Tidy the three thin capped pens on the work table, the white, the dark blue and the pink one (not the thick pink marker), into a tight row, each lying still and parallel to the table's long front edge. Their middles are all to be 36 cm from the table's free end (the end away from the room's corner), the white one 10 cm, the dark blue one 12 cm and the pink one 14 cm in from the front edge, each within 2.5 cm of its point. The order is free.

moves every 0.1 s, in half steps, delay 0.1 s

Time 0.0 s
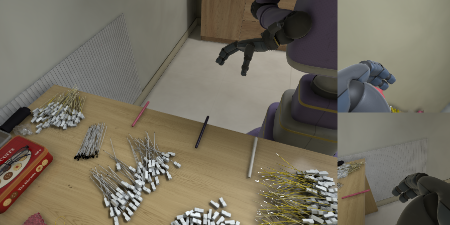C547 R548604398445570455445510583083t517489604i526592607m507592607e590589470 L630557303406511532533507594083t517511604i526408607m507408607e735584351

R501498502 L501498502
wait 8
R500498500500498500500t500501500i500499500m500499500
R497498493503490503500t500511501i500488500m500488500e504500500
R494496481508480508500e506500499
R492496471511472510500t500515501i500488500m500488500e478500499
R490496467514468511500t500513500i500489500m500489500e450498500
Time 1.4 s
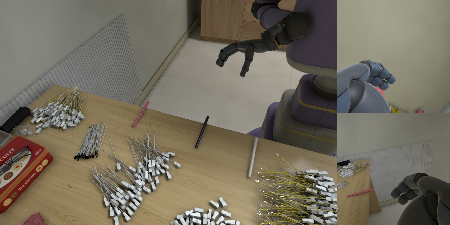C547 R547604396447570453438506579071t517497605i526583607m507583607e590589470 L630557303406511533533507594083t517511604i526408607m507408607e735584351

R488496464514466511500t500513500i500488500m500488500e445494500
R490496463512466512500t500513500i500488500m500488500e451494497
R492496462512464512500t500510500i500488500m500488500
R494496461511464510500t501513499i500494499m500494499
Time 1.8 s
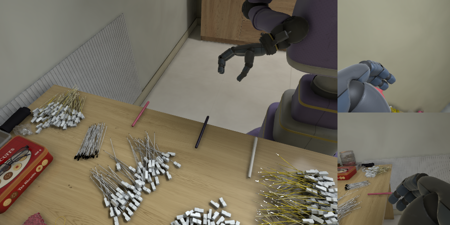C547 R545603387453571447421492561043t517511606i526570607m507570607e580588470 L630557302406511532533507594083t517511604i526408607m507408607e735584351

R493496459511464510500t500501500i500496500m500496500
R494498461511464510500t500501499i500497499m500497499
R494496461511464510500t501519494i500486496m500486496
R496496460509464511500t500499500i500499500m500499500
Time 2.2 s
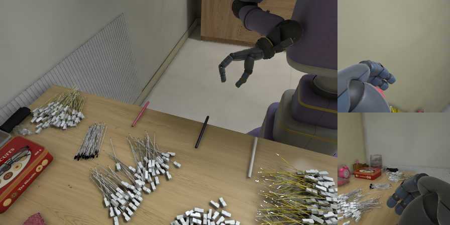C547 R544603378462572442409481536029t517519605i526563606m507563606e570586469 L630557303406511532533507594083t517511604i526408607m507408607e735585351

R497496462509464511500t501515497i500492498m500492498
R497498464509464511500t499490503i500506502m500506502
R498498466509464511500
R497496469507464512500
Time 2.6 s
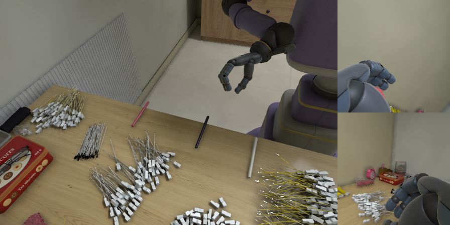C547 R543603369472574438405471508012t518529604i526556605m507556605e559582468 L630557303406511532533507594083t517511604i526408607m507408607e735585351

R499496472507464510500
R500498474507464510500
R500496476507464512500
R499496478507464512500
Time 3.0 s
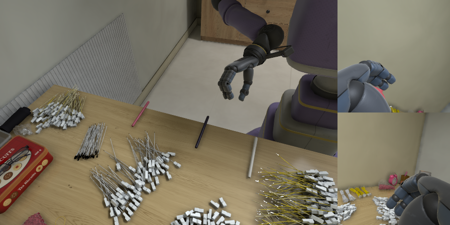C547 R543603362483575436409463481027t516519606i526561606m507561606e548575467 L630557303406511533533507594083t517511604i526408607m507408607e735585351

R500498480505464511500
R501498482505464511500
R503496486506464513500
R503496488504464514500
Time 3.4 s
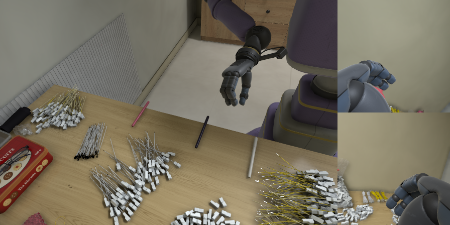C547 R543603357494577437422457455027t516519606i526561606m507561606e538567466 L630557303406511533533507594083t517511604i526408607m507408607e735585351

R504498489504464514500
R505498491504464514500
R506496493504464514500
R507498495504464514500
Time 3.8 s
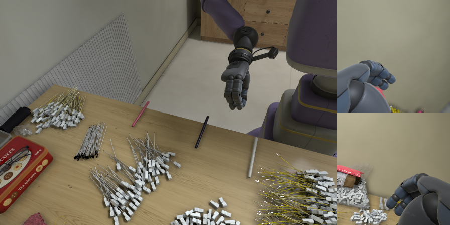C547 R544603354503579439442451435027t516519606i526561606m507561606e531558464 L630557303406511532533507594083t517511604i526408607m507408607e735585351

R507498495504464514500
R508498494502464514500
R509498496503464516500
R510498498503464516500
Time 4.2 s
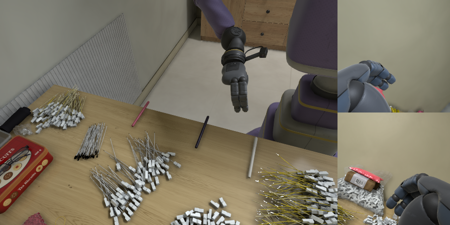C547 R545603353511581442467448421027t516519606i526561606m507561606e527552462 L630557303406511532533507594083t517511604i526408607m507408607e735585351

R511500500503466516500
R511500500503466516500
R514500498501466517500
R514500498502466519500
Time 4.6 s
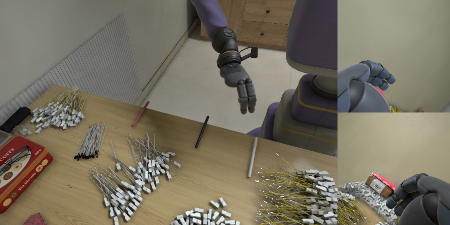C547 R547604352515584447496447415027t516519606i526561606m507561606e524549460 L630557303406511532533507594083t517511604i526408607m507408607e735585351

R514500496504466518500
R514500496504466520500
R517500495503468521500
R516502493503468521500
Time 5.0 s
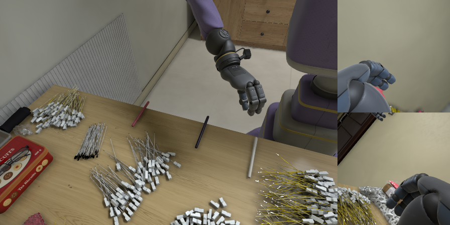C547 R550605351516587453526451417027t516519606i526561606m507561606e522546455 L630557303406511532533507594083t517511604i526408607m507408607e735585351

R518502492504468520500
R518502492505468522500e486484458
R518502490505470522500e488486462
R519502489505470522500e491494460
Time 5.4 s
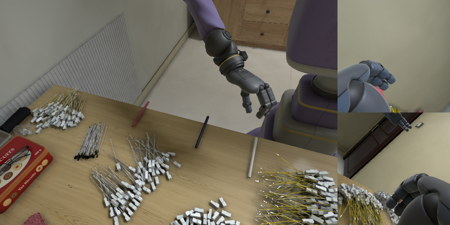C547 R554606350513590459552459425027t516519606i526561606m507561606e519543448 L630557303406511532533507594083t517511604i526408607m507408607e735584351

R520504491506470524500e495500463
R518502492506470524500
R519502494508470523500
R519502494509470525500
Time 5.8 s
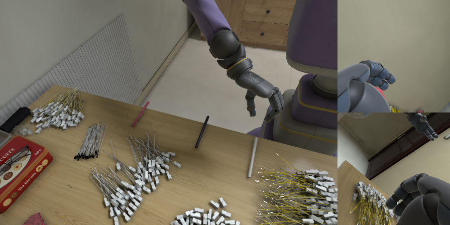C547 R558607347505593465574473439027t516519606i526561606m507561606e518543440 L630557303406511532533507594083t517511604i526408607m507408607e735584351

R518502496509472525500
R517502499508474523500
R516502502506478519500
R512500501506482515500
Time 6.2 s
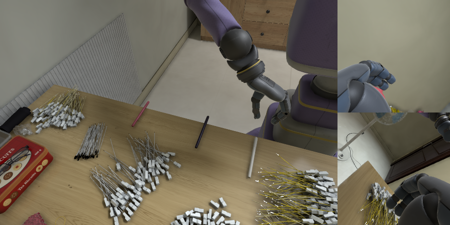C547 R561608347495595470589491456027t516519606i526561606m507561606e518544433 L630557303406511532533507594083t517511604i526408607m507408607e735584351

R507498501504490509500
hold
hold
hold
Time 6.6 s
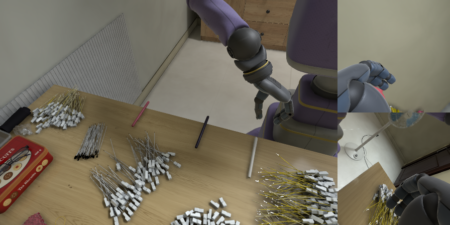C547 R562609347490596472593499463027t516519606i526561606m507561606e518544430 L630557303406511533533507594083t517511604i526408607m507408607e735584351

hold
R503496503
R504496505
hold
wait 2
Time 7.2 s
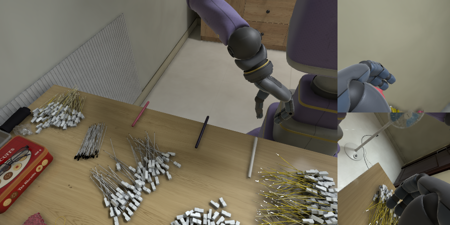C547 R563608347490596472593499463027t516519606i526561606m507561606e518544430 L630557303406511533533507594083t517511604i526408607m507408607e735584351

R501502502 L501502502
R503516501e503534503 L501516502e513506485
R503534501e507564506 L503534501e520518476
R503546501e508576508 L502546499e519528479
R500548500500500500500e509570505 L501548502e514528483
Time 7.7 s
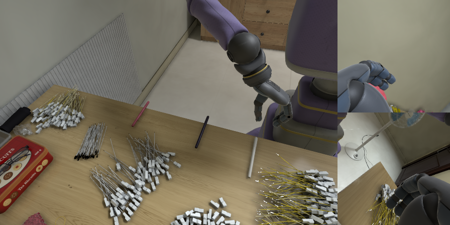C547 R563613347490596473593499463027t516519606i526561606m507561606e519551431 L630562303406511532533507594083t517511604i526408607m507408607e737586349

R501544502e506564504 L502544504e513530485
R501534502e504558505 L503534503e507534486
R503522501e502552504 L503522503e503534486
Re503532503 Le501516488
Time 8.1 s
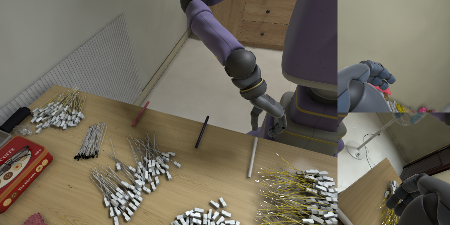C547 R563623347491596473593499463027t516519606i526561606m507561606e520565432 L630572302406511532533507594083t517511604i526408607m507408607e740593346

R501496502 L502496504
hold
hold
hold
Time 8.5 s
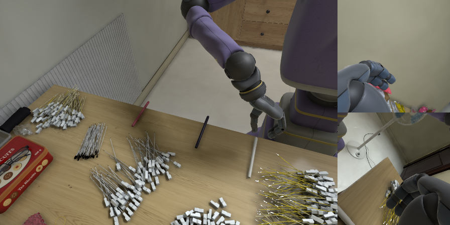C547 R563624347490596472593499463027t516519606i526561606m507561606e520569433 L630572303406511532533507594083t517511604i526408607m507408607e741595345

R500526500509500496500
R499552498521500493500
R499564498529500492500
R499562498529500492500
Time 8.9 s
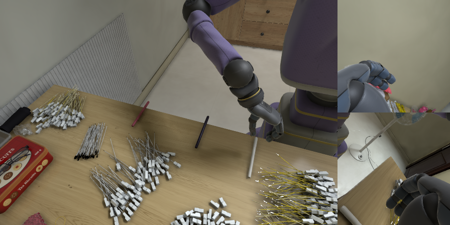C547 R563630347493598480593499463027t516519606i526561606m507561606e522572430 L630573303406511532533507594083t517511604i526408607m507408607e741595345

R499558498525500493500
R500552500519502494500
R500540500510502498500
R503528501
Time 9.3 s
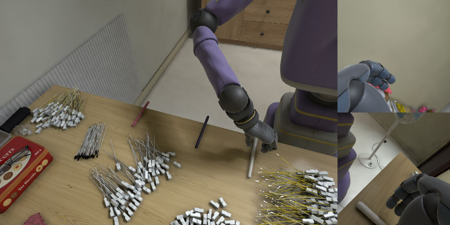C547 R562643347498600499593501463027t516519606i526561606m507561606e527579422 L630573303406511532533507594083t517511604i526408607m507408607e741595345

R503516501
R501510502
R499510503i500502501m500502501
L500498500
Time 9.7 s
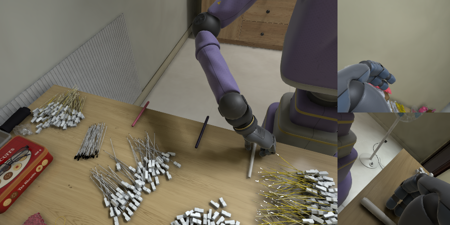C547 R563647347499600500593501463026t516519606i526560606m507560606e528581420 L630573303406511532533507594083t517511604i526408607m507408607e741595345

hold
Ri500503501m500503501
Rt501506500i500497501m500497501
hold
Rt500507500i500496501m500496501
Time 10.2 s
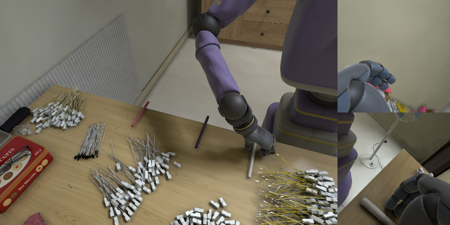C547 R563647346499600500593501463025t517519606i526560606m507560606e528581420 L630573303406511532533507594083t517511604i526408607m507408607e741595345

Rt500507499i500495500m500495500
R495512504501500502500t500506499i500495500m500495500
Rt500506500i500495500m500495500
Rt500505500i500495500m500495500
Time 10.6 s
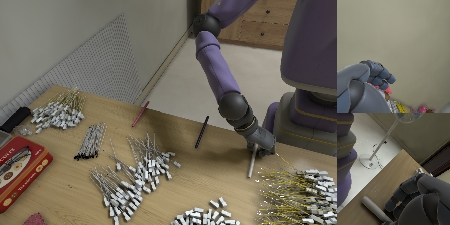C547 R563647346499600500593501463015t517525606i526556606m507556606e528581420 L630573303406511532533507594083t517511604i526408607m507408607e741595345

Rt500505500i500495500m500495500
Rt499506500i500495500m500495500
Rt499506500i500495500m500495500
Rt499503499i500495500m500495500
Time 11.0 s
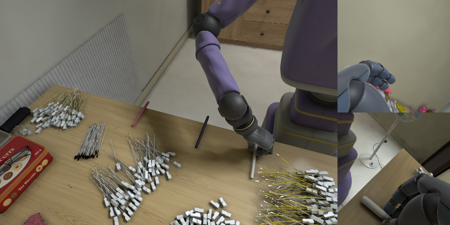C547 R563647346499600500593501463006t518529606i526550607m507550607e528581420 L630573303406511532533507594083t517511604i526408607m507408607e741595345

Rt499505498i500499499m500499499
R499510507i500499499m500499499
R497500508i500500499m500500499
R496488506
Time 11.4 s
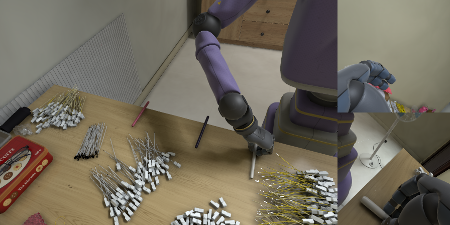C547 R563647346498600500593502463005t517529606i526550606m507550606e528581420 L630573303406511532533507594083t517511604i526408607m507408607e741595345

R493474505t500505499
R492460501498502501500
R490456502494508501500
R488460503488512503500
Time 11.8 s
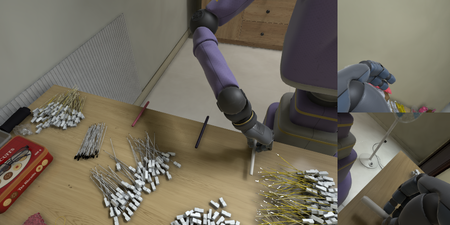C547 R561641347498600500592502462005t517530606i526551607m507551607e526578422 L630573303406511532533507594083t517511604i526408607m507408607e741595345

R493476503490510502500
R499490503
hold
hold
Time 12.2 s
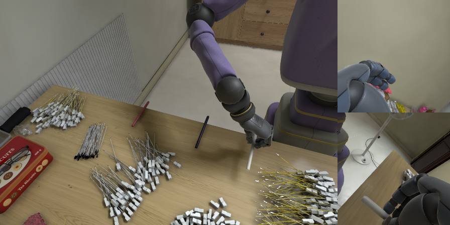C547 R559637347497600495590500456005t517530606i526551607m507551607e524576426 L630573303406511532533507594083t517511604i526408607m507408607e741595345

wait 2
R501486502496510500500
R499474503490520502500
R497476503484526503500
R497482503479530503500
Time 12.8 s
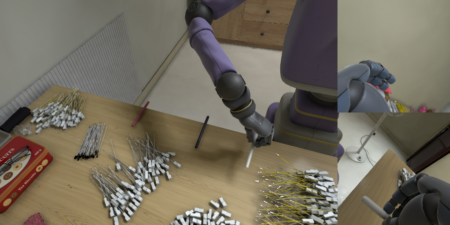C547 R559635347496600491586499450005t517530606i526551607m507551607e523574429 L630573303406511532533507594083t517511604i526408607m507408607e741595345

R495486502479532503500
R495488502480534500500t501504499i500497499m500497499
R493488503482534499500
R490488502485536496500
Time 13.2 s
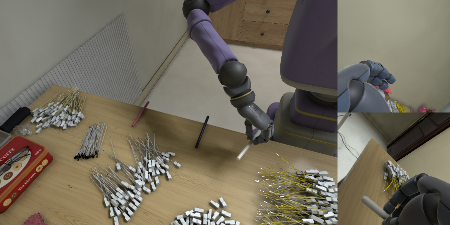C547 R558632347492597478572491431005t517530606i526551607m507551607e522571438 L630573303406511532533507594083t517511604i526408607m507408607e741595345

R489492500489536494500
R487494499493538494500
R485496500496538491500
R485496500496538491500
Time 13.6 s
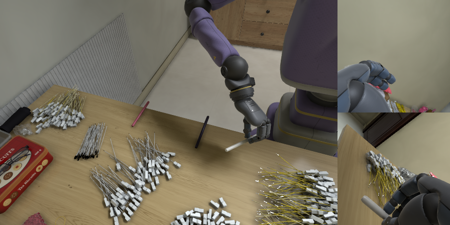C547 R555630346489596473550482416005t518530606i526550606m507550606e524574445 L630573303406511532533507594083t517511604i526408607m507408607e741595345

R485498500497538493500
R485498500497538493500
R485498500496538491500
R487502499498538490500
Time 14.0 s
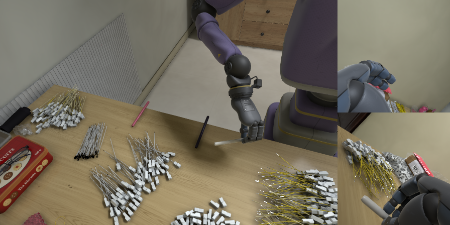C547 R551630346488596474523477405005t518530606i526550606m507550606e530581450 L630573303406511532533507594083t517511604i526408607m507408607e741595345

R488506499506536489500
R490508498511534486500
R492510497515532485500
R493514499518530486500
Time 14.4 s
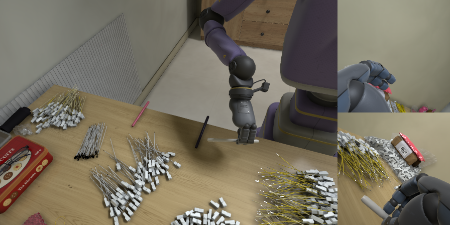C547 R548632346490598481494480402005t518530606i526550606m507550606e538589450 L630573303406511532533507594083t517511604i526408607m507408607e741595345

R495518498519530488500
R495524498519528488500
R497538499516524491500
R498550501511518495500
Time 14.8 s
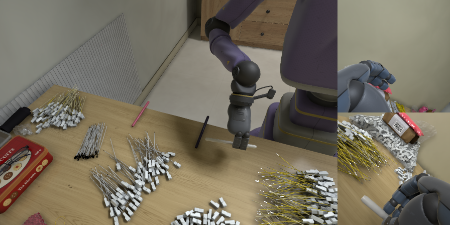C547 R547636345498600496471496404005t518530606i526550606m507550606e542595444 L630573303406511532533507594083t517511604i526408607m507408607e741595345

R501548502505510498500
R501534502
R501522502
R501512502t500503499i500498499m500498499
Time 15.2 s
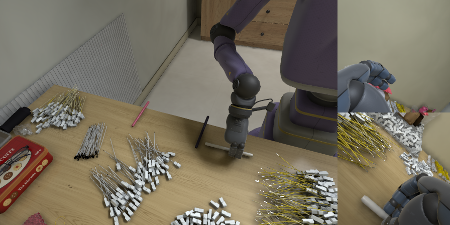C547 R547646345501600502463502407005t518530606i526550606m507550606e547599442 L630573303406511532533507594083t517511604i526408607m507408607e741595345

R501508502t500501500i500499500m500499500
R500508500t500499500i500501500m500501500
Rt500497500i500504500m500504500
hold
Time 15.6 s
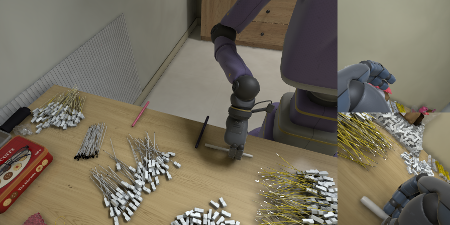C547 R547647345501600501463501407006t517528606i526550606m507550606e547599441 L630573303406511532533507594083t517511604i526408607m507408607e741595345

hold
Ri500502500
Rt501498500i500502500
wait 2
Ri500502501
Rt501498501i500503501
hold
R502506505
R502496505i500503501
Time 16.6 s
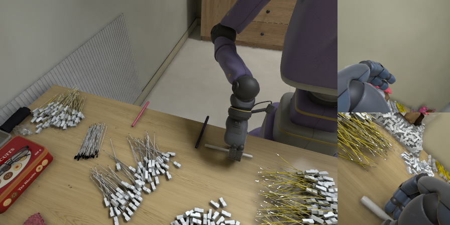C547 R546647345501600501463501407012t517527606i526554606m507554606e547599441 L630573303406511532533507594083t517511604i526408607m507408607e741595345

R502482505500498500500t501497501
R498462505495490502500i500502501
R497450508490482507500t499500500i500499500
R498458510485476511500t499502499
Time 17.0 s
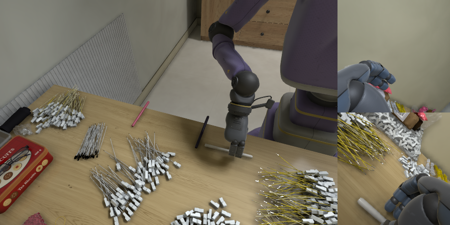C547 R546642345499600499468499405015t518524607i526555607m507555607e545598442 L630573303406511532533507594083t517511604i526408607m507408607e741595345

R497470512483472512500t499496499i500505500m500504500
R495478513484472514500t499493499i500507500m500507500
R493478514483472516500i500507500m500507500
R492480517486470517500t500496500
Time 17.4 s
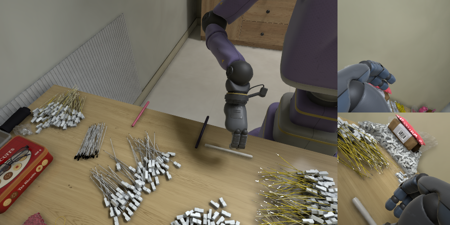C547 R545636348491599486488485402023t517521606i526559607m507559607e539591449 L630573303406511532533507594083t517511604i526408607m507408607e741595345

R489482520489470516500
R486484523496470515500
R484486524500468515500
R483486527506466513500
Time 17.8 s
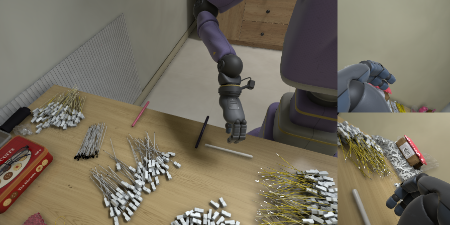C547 R542632352484596477513479403028t517518606i526562607m507562607e532581455 L630573303406511532533507594083t517511604i526408607m507408607e741595345

R480488529509466511500
R479488531509466511500
R479490531511468510500
R479492531511468510500
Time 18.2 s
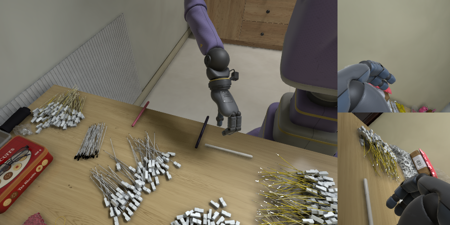C547 R537630358481596478539487409028t517518606i526562607m507562607e521563454 L630573303406511532533507594083t517511604i526408607m507408607e741595345

R477492532511468510500
R480492533511468510500
R482494530510466509500
R483494527512466508500
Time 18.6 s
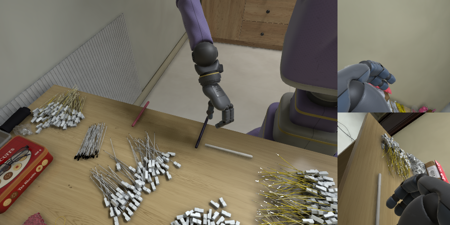C547 R531629364478596480560498420028t517518606i526562607m507562607e517551453 L630573303406511532533507594083t517511604i526408607m507408607e741595345

R486494523512466508500
R487496521510466509500
R490496517510464509500
R492496517511464506500
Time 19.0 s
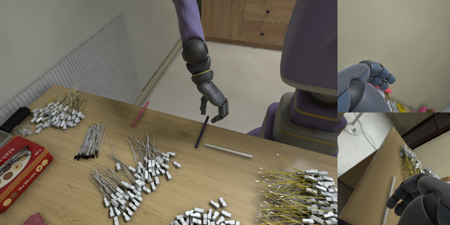C547 R527629369476596483578508438028t517518606i526562607m507562607e516548453 L630573303406511532533507594083t517511604i526408607m507408607e741595345

R493496514510466507500
R496498511508472508500
R497498508506478504500
R497496503503486503500
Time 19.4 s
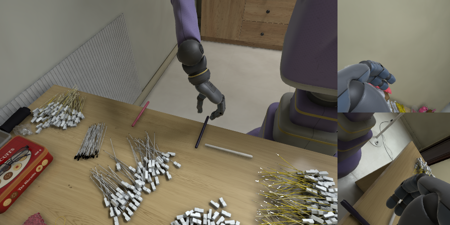C547 R526629371476596483590516459028t517518606i526562607m507562607e516550451 L630573303406511532533507594083t517511604i526408607m507408607e741595345

R501496502
hold
hold
R496522495509504490500
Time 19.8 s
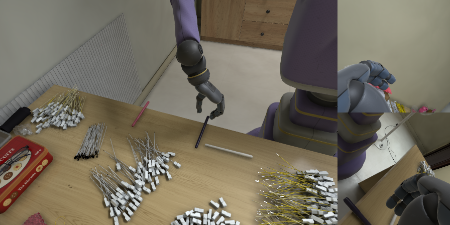C547 R526629372476596483591517463028t517518606i526562607m507562607e516551450 L630573303406511532533507594083t517511604i526408607m507408607e741595345

R489548490516506478500
R486560484518508472500
R486560484518508472500e515568439
R493552490513506479500
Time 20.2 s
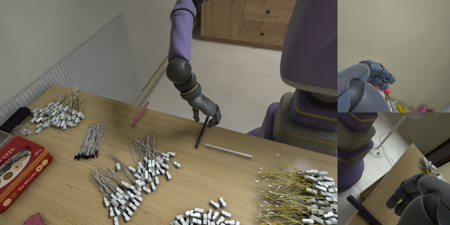C547 R523640369491600496592506460028t517518606i526562607m507562607e518562444 L630573303406511532533506594083t517511604i526408607m507408607e741595345

R498540496507504490500
R501526502
R501514502500500500500
R499508503
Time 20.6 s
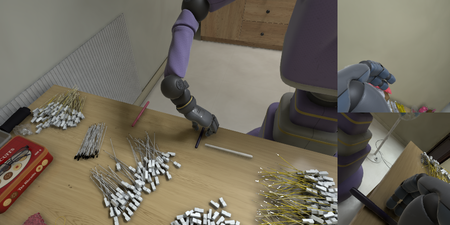C547 R523647368499600500591501459028t517518606i526561606m507561606e521570436 L630572303406511532533507594083t517511604i526408607m507408607e741596345

R499508503t500506500i500496500m500496500
hold
hold
R502508504t499506499i500496500m500496500
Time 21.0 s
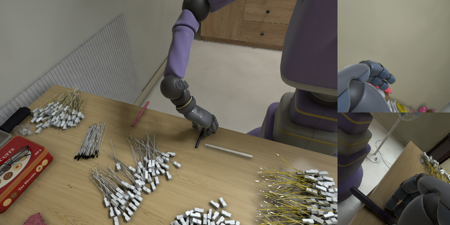C547 R523647368499600500591501459023t518520606i526559606m507559606e521571436 L630573303406511532533507594083t517511604i526408607m507408607e741596345

Rt499506499i500496500m500496500
Ri500496500m500496500
Rt499505500i500496501m500496501
Rt500505500i500496500m500496500
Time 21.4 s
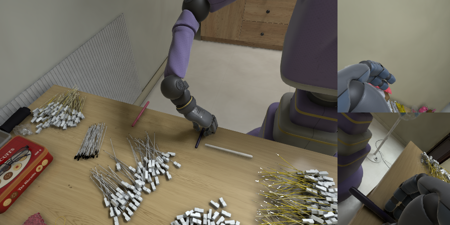C547 R523647368499600500591501459017t517523606i526555606m507555606e521571436 L630573303406511532533507594083t517511604i526408607m507408607e741596345

Ri500496500m500496500
Rt500506500i500495500m500495500
Ri500496500m500496500
Rt500506500i500496500m500496500
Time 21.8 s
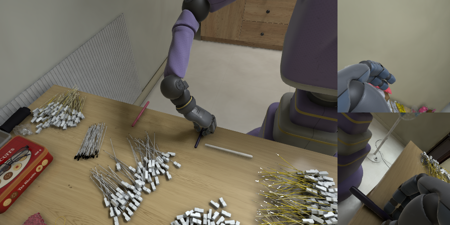C547 R523647368498600500591501459008t517527606i526550606m507550606e521571436 L630573303406511532533507594083t517511604i526408607m507408607e741596345

Rt500507499i500495500m500495500
Rt500502499i500499500m500495500
Rt500506498i500499499m500499499
hold
R502508505
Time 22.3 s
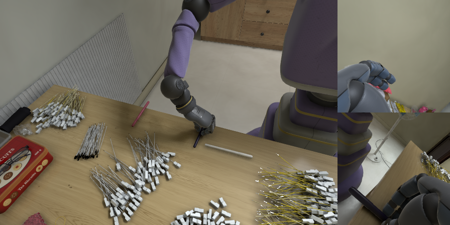C547 R523647368498600500591502459005t517527606i526547607m507547607e521571436 L630573303406511532533507594083t517511604i526408607m507408607e741596345

R503498503
R505486502
R505472498
R507460495
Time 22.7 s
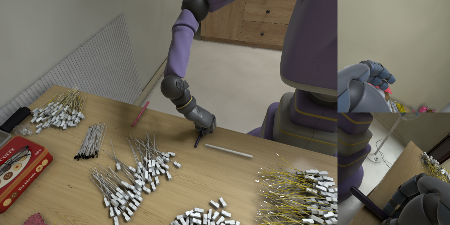C547 R523647368499600501591502459004t517529606i526549606m507549606e521570436 L630573303406511532533507594083t517511604i526408607m507408607e741596345

R507458490496508506500
R507460490493514510500
R507474495494510507500
hold
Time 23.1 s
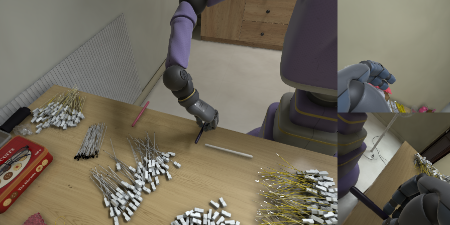C547 R524639366495600498589504454004t517529606i526549606m507549606e519565440 L630573303406511532533507594083t517511604i526408607m507408607e741596345

hold
hold
R504484498495510504500
R505472498490520507500
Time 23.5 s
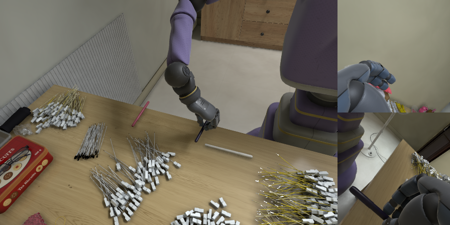C547 R524637365494600497587504452004t517529606i526549606m507549606e519564441 L630573303406511532533507594083t517511604i526408607m507408607e741596345

R507474497487526510500
R508482492485528511500
R510486489482530510500
R511486486480532509500
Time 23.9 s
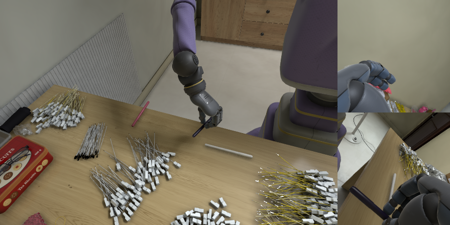C547 R525633364485598489576504435004t517529606i526549606m507549606e517558447 L630573303406511532533507594083t517511604i526408607m507408607e741596345

R512488484481532506500
R514490481483534501500
R516492476485534496500
R516492471488534492500
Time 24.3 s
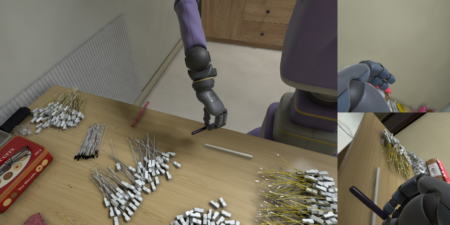C547 R528631359479596480557496418004t517529606i526549606m507549606e517554450 L630573303406511532533507594083t517511604i526408607m507408607e741596345

R518494470489536490500
R519496470489536490500
R517498469489536490500
R517498469491536489500
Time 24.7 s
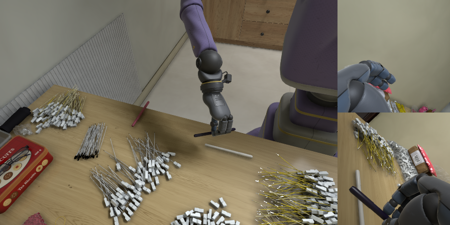C547 R532630353481596478534485407004t517529606i526549606m507549606e519561451 L630573303406511532533507594083t517511604i526408607m507408607e741596345

R516498471491536489500
R515500474493536490500
R514504477501534487500
R510506478505532482500
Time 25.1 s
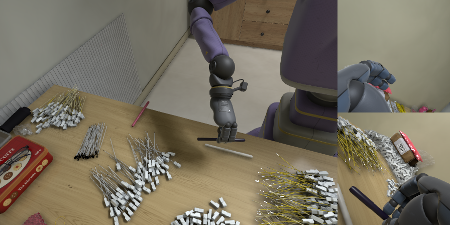C547 R535631346484596478506479402004t517529606i526549606m507549606e527576451 L630573303406511532533507594083t517511604i526408607m507408607e741596345

R507508482510530483500
R507512486514530483500
R506516489517530484500
R506522489518528486500
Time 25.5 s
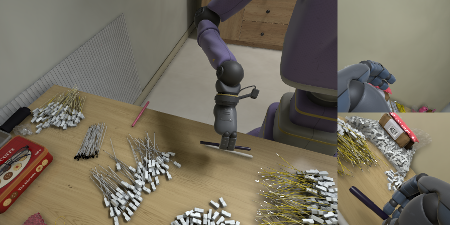C547 R537634342493599490480489403004t517529606i526549606m507549606e532585445 L630573303406511532533507594083t517511604i526408607m507408607e741596345

R505536491515524489500
R504548494511520491500
R501546497507512495500
R500536500
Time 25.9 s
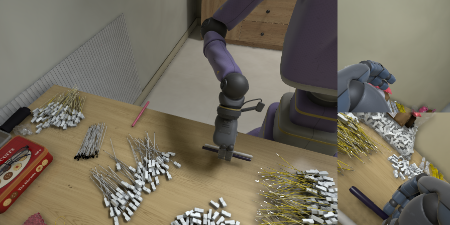C547 R538643341501600501464501407004t517529606i526549606m507549606e537592438 L630573303406511532533507594083t517511604i526408607m507408607e741596345

R501524502
R503514503t501503499
R501506502t500501500i500499500m500499500
Rt500499500i500501500m500501500
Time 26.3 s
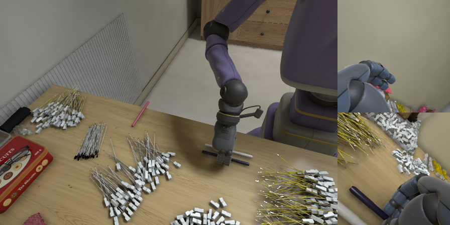C547 R537647341501600501463501407004t517529606i526549606m507549606e540594437 L630573303406511532533507594083t517511604i526408607m507408607e741596345

Rt500497500i500504500m500504500
R501504502t500497500
hold
Rt500497500
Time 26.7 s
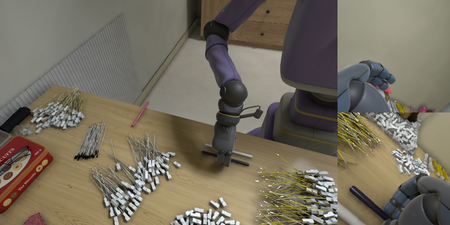C547 R537647340501600501463501407009t517527605i526552606m507552606e540594436 L630573303406511532533507594083t517511604i526408607m507408607e741596345

Ri500502500
Rt500497500
Rt500497501i500502501
hold
Rt500496501i500503501
hold
R502500504
R502488504t500496501
R502472504500502500500
R495456509493512505500t500501500m500501500
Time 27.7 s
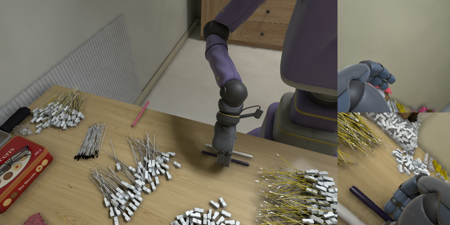C547 R537647340501600502463502407014t517524606i526553606m507553606e539594437 L630573303406511532533507594083t517511604i526408607m507408607e741596345

R488452516487522510500t500497499i500507500m500506500
R481460521481528512500t500495499i500508500m500508500
R477472523479530511500
R474478526479528511500
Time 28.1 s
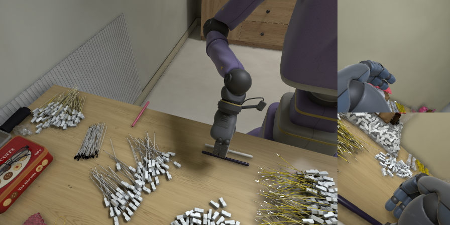C547 R534638343495600493451492413021t517522606i526558606m507558606e541594442 L630573303406511532533507594083t517511604i526408607m507408607e741596345

R470480531481528512500
R461482537483532512500e523508532
R451484543487534510500e520504531
R441484550492536506500e516500526
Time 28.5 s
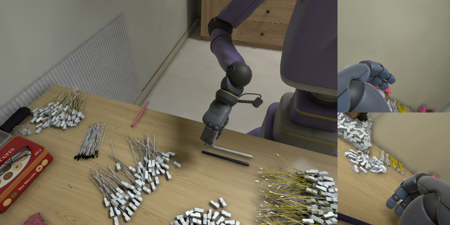C547 R527634349484597481434475429028t516518605i526562606m507562606e546596450 L630573303406511532533507594083t517511604i526408607m507408607e741596345

R432484558496538502500
R425486563498538501500
R420488566498538501500
R420490566498538501500
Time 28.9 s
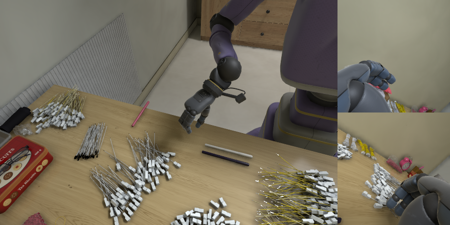C547 R512631361477596483418471451028t516518605i526562606m507562606e548596456 L630573303406511532533507594083t517511604i526408607m507408607e741595345

R420490566500536500500e494492511
R420492566499538498500e490490507
R423492564497538499500e494494501
R431494561496538500500e498500495
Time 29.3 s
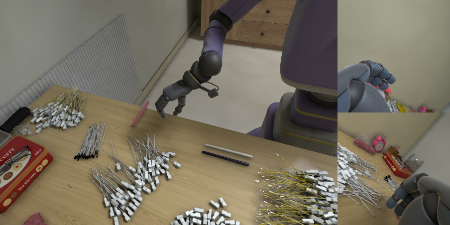C547 R493629375473596489407471477028t516518605i526562606m507562606e547594459 L630573303406511532533507594083t517511604i526408607m507408607e741595345

R436496554496538500500
R442496547494538501500
R452496541495536502500
R461496535493536503500
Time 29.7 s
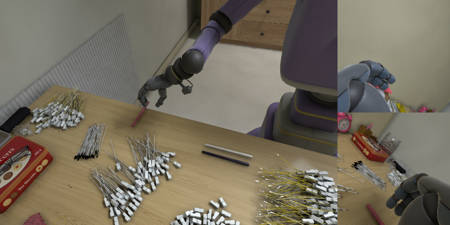C547 R478629387472596493404472505028t516518605i526562606m507562606e547595457 L630573303406511532533507594083t517511604i526408607m507408607e741595345

R468496527490536502500
R477496521491530500500
R485496515494524501500
R493496510496514502500e495500489
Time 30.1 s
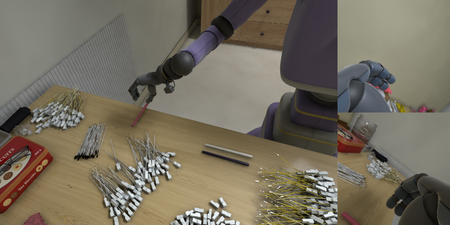C547 R470629393470595495409473531028t516518605i526562606m507562606e548597451 L630573303406511532533507594083t517511604i526408607m507408607e741595345

R499496503
hold
hold
R498516501501500488500
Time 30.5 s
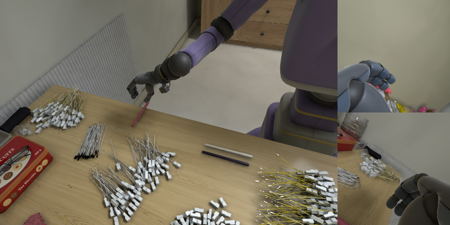C547 R469629394469595496411473537028t516518605i526562606m507562606e547597450 L630573303406511532533507594083t517511604i526408607m507408607e741595345

R493536499501500478500
R486542497502500471500
R486544497503500468500
R488544499502500471500
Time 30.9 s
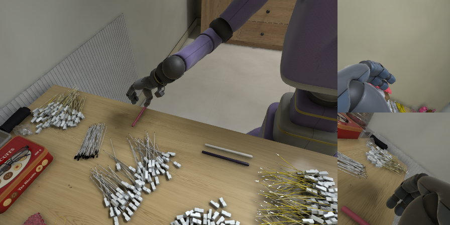C547 R468636393483598497408485537028t516518605i526562606m507562606e545597446 L630573303406511532533507594083t517511604i526408607m507408607e741595345

R491542500501500473500
R496534500502500484500
R500526500500500496500
R503518501
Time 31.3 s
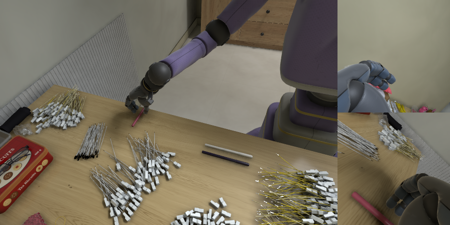C547 R466645393502600499407502537028t516518605i526562606m507562606e541595438 L630573303406511532533507594083t517511604i526408607m507408607e741595345

R501510502
hold
Ri500502501m500502501
Rt500505501i500496501m500496501
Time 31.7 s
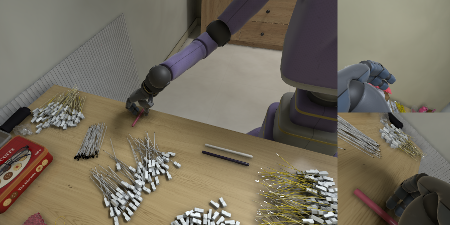C547 R466648393501600499407501537027t516518605i526561606m507561606e542595438 L630573303406511532533507594083t517511604i526408607m507408607e741595345

hold
Rt500505500
Rt501507500i500495500m500495500
Rt501507500i500494500m500494500
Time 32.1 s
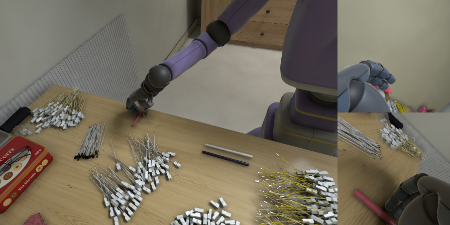C547 R465647393501600499407501537022t516520606i526558607m507558607e542595437 L630573303406511532533507594083t517511604i526408607m507408607e741595345

Rt501506500
Rt501507500i500494500m500494500
Rt501508499i500494500m500494500
Rt501509499i500494500m500494500
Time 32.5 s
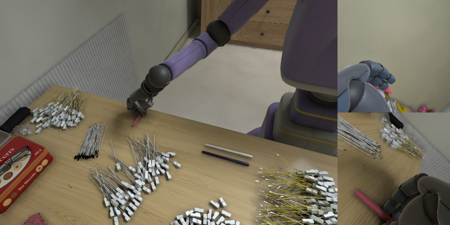C547 R466647392501600499407502537011t516524607i526551607m507551607e542595437 L630573303406511532533507594083t517511604i526408607m507408607e741595345

Rt501510499i500494500m500494500
hold
Rt501507498i500498499m500498499
hold
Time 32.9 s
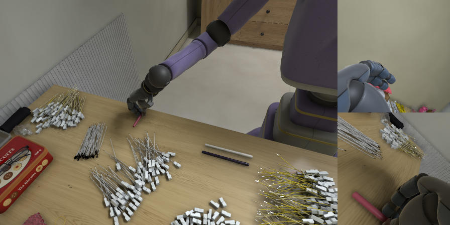C547 R466647392501600499407502537004t516527607i526546607m507546607e542595437 L630573303406511532533507594083t517511604i526408607m507408607e741595345

hold
R503504503
R505494502
R507480501
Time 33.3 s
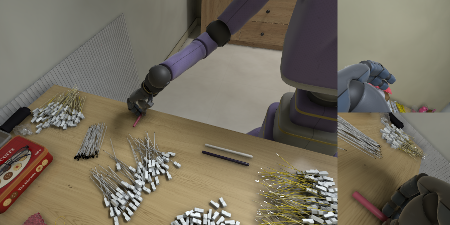C547 R466647392502600499407502537004t516527606i526547607m507547607e542595437 L630573303406511532533507594083t517511604i526408607m507408607e741595345

R508464499500500500500
R509456496500496504500
R512456493499488512500e500496526
R512466493499488512500e501498528
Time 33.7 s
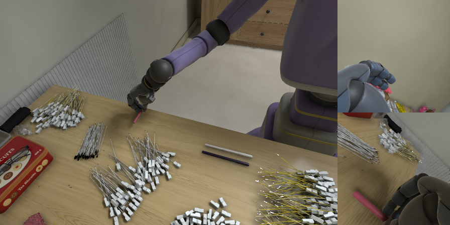C547 R467640391499600499406500535004t516528606i526547607m507547607e542595439 L630573303406511532533507594083t517511604i526408607m507408607e741595345

hold
R503496501501498502500
hold
R503496501
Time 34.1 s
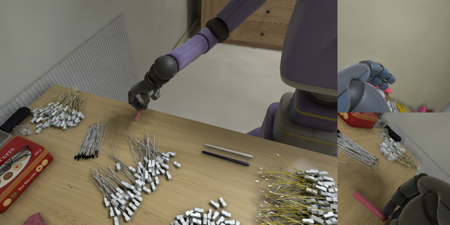C547 R468638391495600499405496531004t516528606i526547607m507547607e542595443 L630573303406511532533507594083t517511604i526408607m507408607e741596345

R505490498499494503500
R512480493499486507500
R520474487499478513500
R527476482500472520500
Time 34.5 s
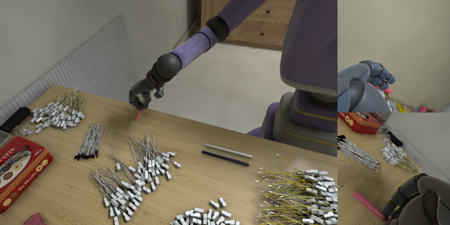C547 R470635389491600498403492524004t516528606i526547607m507547607e542595445 L630573303406511532533507594083t517511604i526408607m507408607e741596345

R533482477501468522500
R539486470502468519500
R549488461501466517500
R557490455500464515500
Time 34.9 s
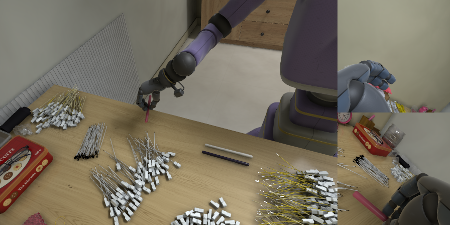C547 R477632383478597495403478500004t516528606i526547607m507547607e546595453 L630573303406511532533507594083t517511604i526408607m507408607e741596345

R566492447500464511500e507500512
R575492437502464505500e501498502
R580494432503462503500e499502492
R582496429501462502500e501506487
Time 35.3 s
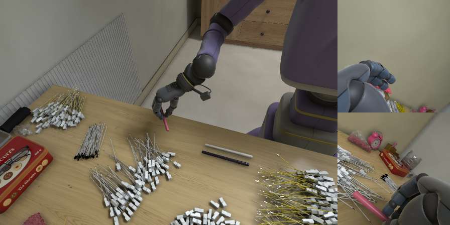C547 R492630371473596489408471473004t516528606i526547607m507547607e548596456 L630573303406511532533507594083t517511604i526408607m507408607e741595345

R583498431500462500500
R583496431500464500500
R581498432502464499500
R579500431502462499500
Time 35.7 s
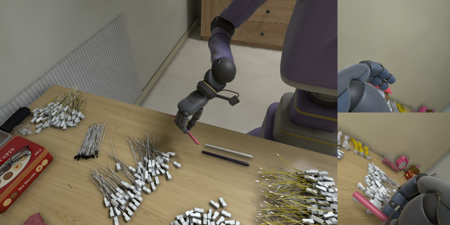C547 R511630355477596482419471449004t516528606i526547607m507547607e548597452 L630573303406511532533507594083t517511604i526408607m507408607e741595345

R573502437505462496500e483498466
R562504447510464493500
R549508457513466490500
R540510463519468488500
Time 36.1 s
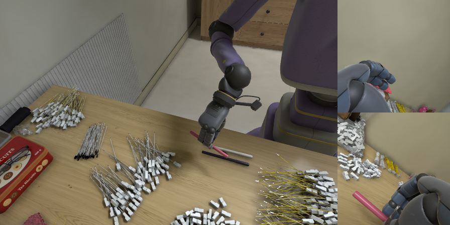C547 R526631342485597482436477427004t516528606i526547607m507547607e546598444 L630573303406511532533507594083t517511604i526408607m507408607e741595345

R534512468520470487500
R526516475520470487500
R522528480519472488500
R519542483515474489500
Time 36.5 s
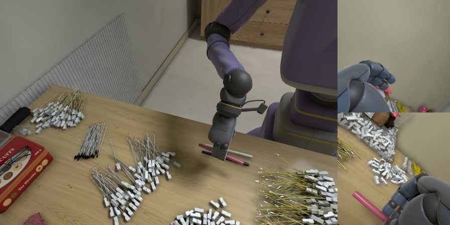C547 R533635336497600495454494412004t516528606i526547607m507547607e540595435 L630573303406511532533507594083t517511604i526408607m507408607e741595345

R515548489510482493500
R507544497
R501532502500498500500
R499520503
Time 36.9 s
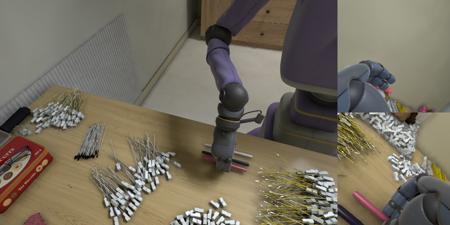C547 R536646334501600502463502407004t516528606i526547607m507547607e541595430 L630573303406511532533507594083t517511604i526408607m507408607e741595345

R501510502t500503499
R503504501t500501500i500501500m500501500
Rt500498500i500503500m500503500
R501504502t500496500i500505500m500505500
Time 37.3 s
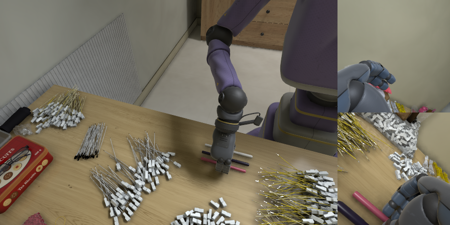C547 R535647334500600501464501407005t516527606i526547607m507547607e541596430 L630573303406511532533507594083t517511604i526408607m507408607e741595345

Rt501495500i500505500m500505500
hold
R502504504t501495500i500504500
Ri500503501
Rt501495500i500503501
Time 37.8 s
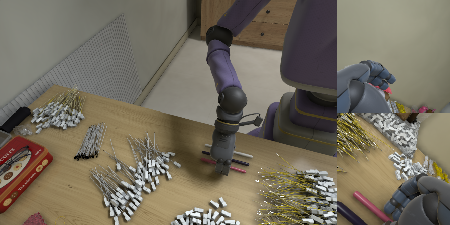C547 R535647333501600501464501407011t516525606i526551606m507551606e541596430 L630573303406511532533507594083t517511604i526408607m507408607e741595345

Ri500503501
Rt500496501i500504501m500502501
hold
Rt500503499i500502500m500502500
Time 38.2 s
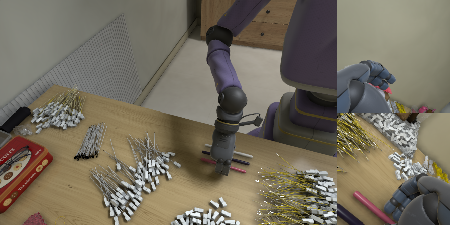C547 R535647333501600501464501407015t517521606i526552606m507552606e541596430 L630573303406511532533507594083t517511604i526408607m507408607e741595345

R502496504t501506499i500500499m500500499
R502484504
R502456504498500501500t500501501i500503501m500502501
R502424505495500502500t499485502i500517503m500517503
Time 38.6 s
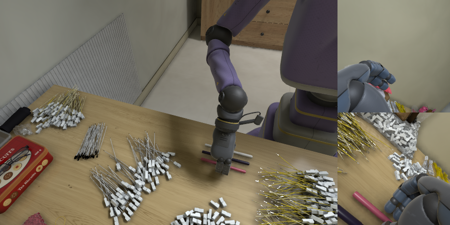C547 R535645334501600501464502407011t517526605i526552605m507552605e541595430 L630573303406511532533507594083t517511604i526408607m507408607e741595345

R503412512489500509500t500469500i500533502m500533502
R505418517479500516500t500466498i500535500m500535500
R509428531473500518500i500525498m500525498
R513434549475500518500
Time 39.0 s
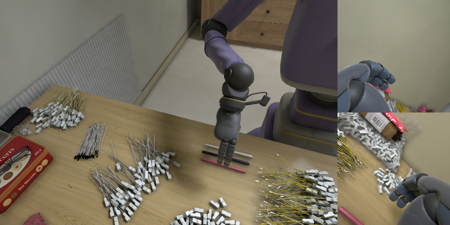C547 R536628336493599489464487408072t517497606i526584608m507584608e538592436 L630573303406511532533507594083t517511604i526408607m507408607e741595345

R516442567483500512500e491470578
R520454585494500507500e486456583
R520468590498500505500e490452583
R519482579497502508500e502462575
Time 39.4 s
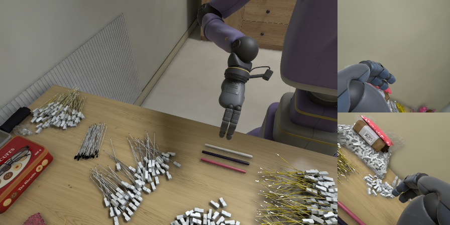C547 R539616352485597479465475410083t517489604i526592607m507592607e535586453 L630573303406511532533507594083t517511604i526408607m507408607e741595345

R515490555497500508500e510476552
R507496525e506490524
R501498506500500500500e502498504
Re498500496
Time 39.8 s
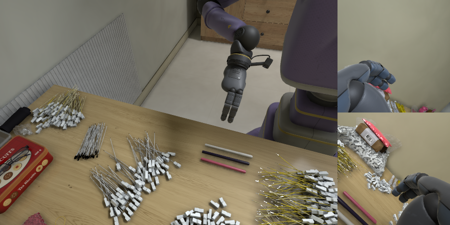C547 R541615361481596477466472410083t517489604i526592607m507592607e536580465 L630573303406511532533507594083t517511604i526408607m507408607e741595345

hold
hold
R503498501
hold
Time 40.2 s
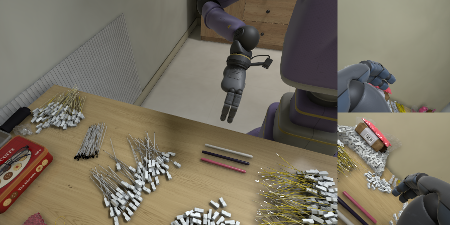C547 R541615361481596478466472410083t517489604i526592607m507592607e536580465 L630573303406511532533507594083t517511604i526408607m507408607e741595345

hold
hold
hold
hold
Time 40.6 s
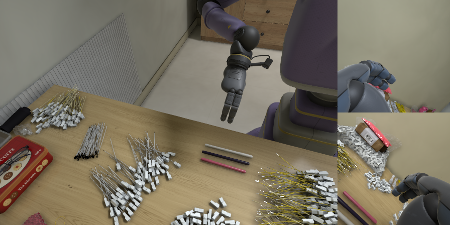C547 R541615361481596478466472410083t517489604i526592607m507592607e536580465 L630573303406511532533507594083t517511604i526408607m507408607e741595345

done
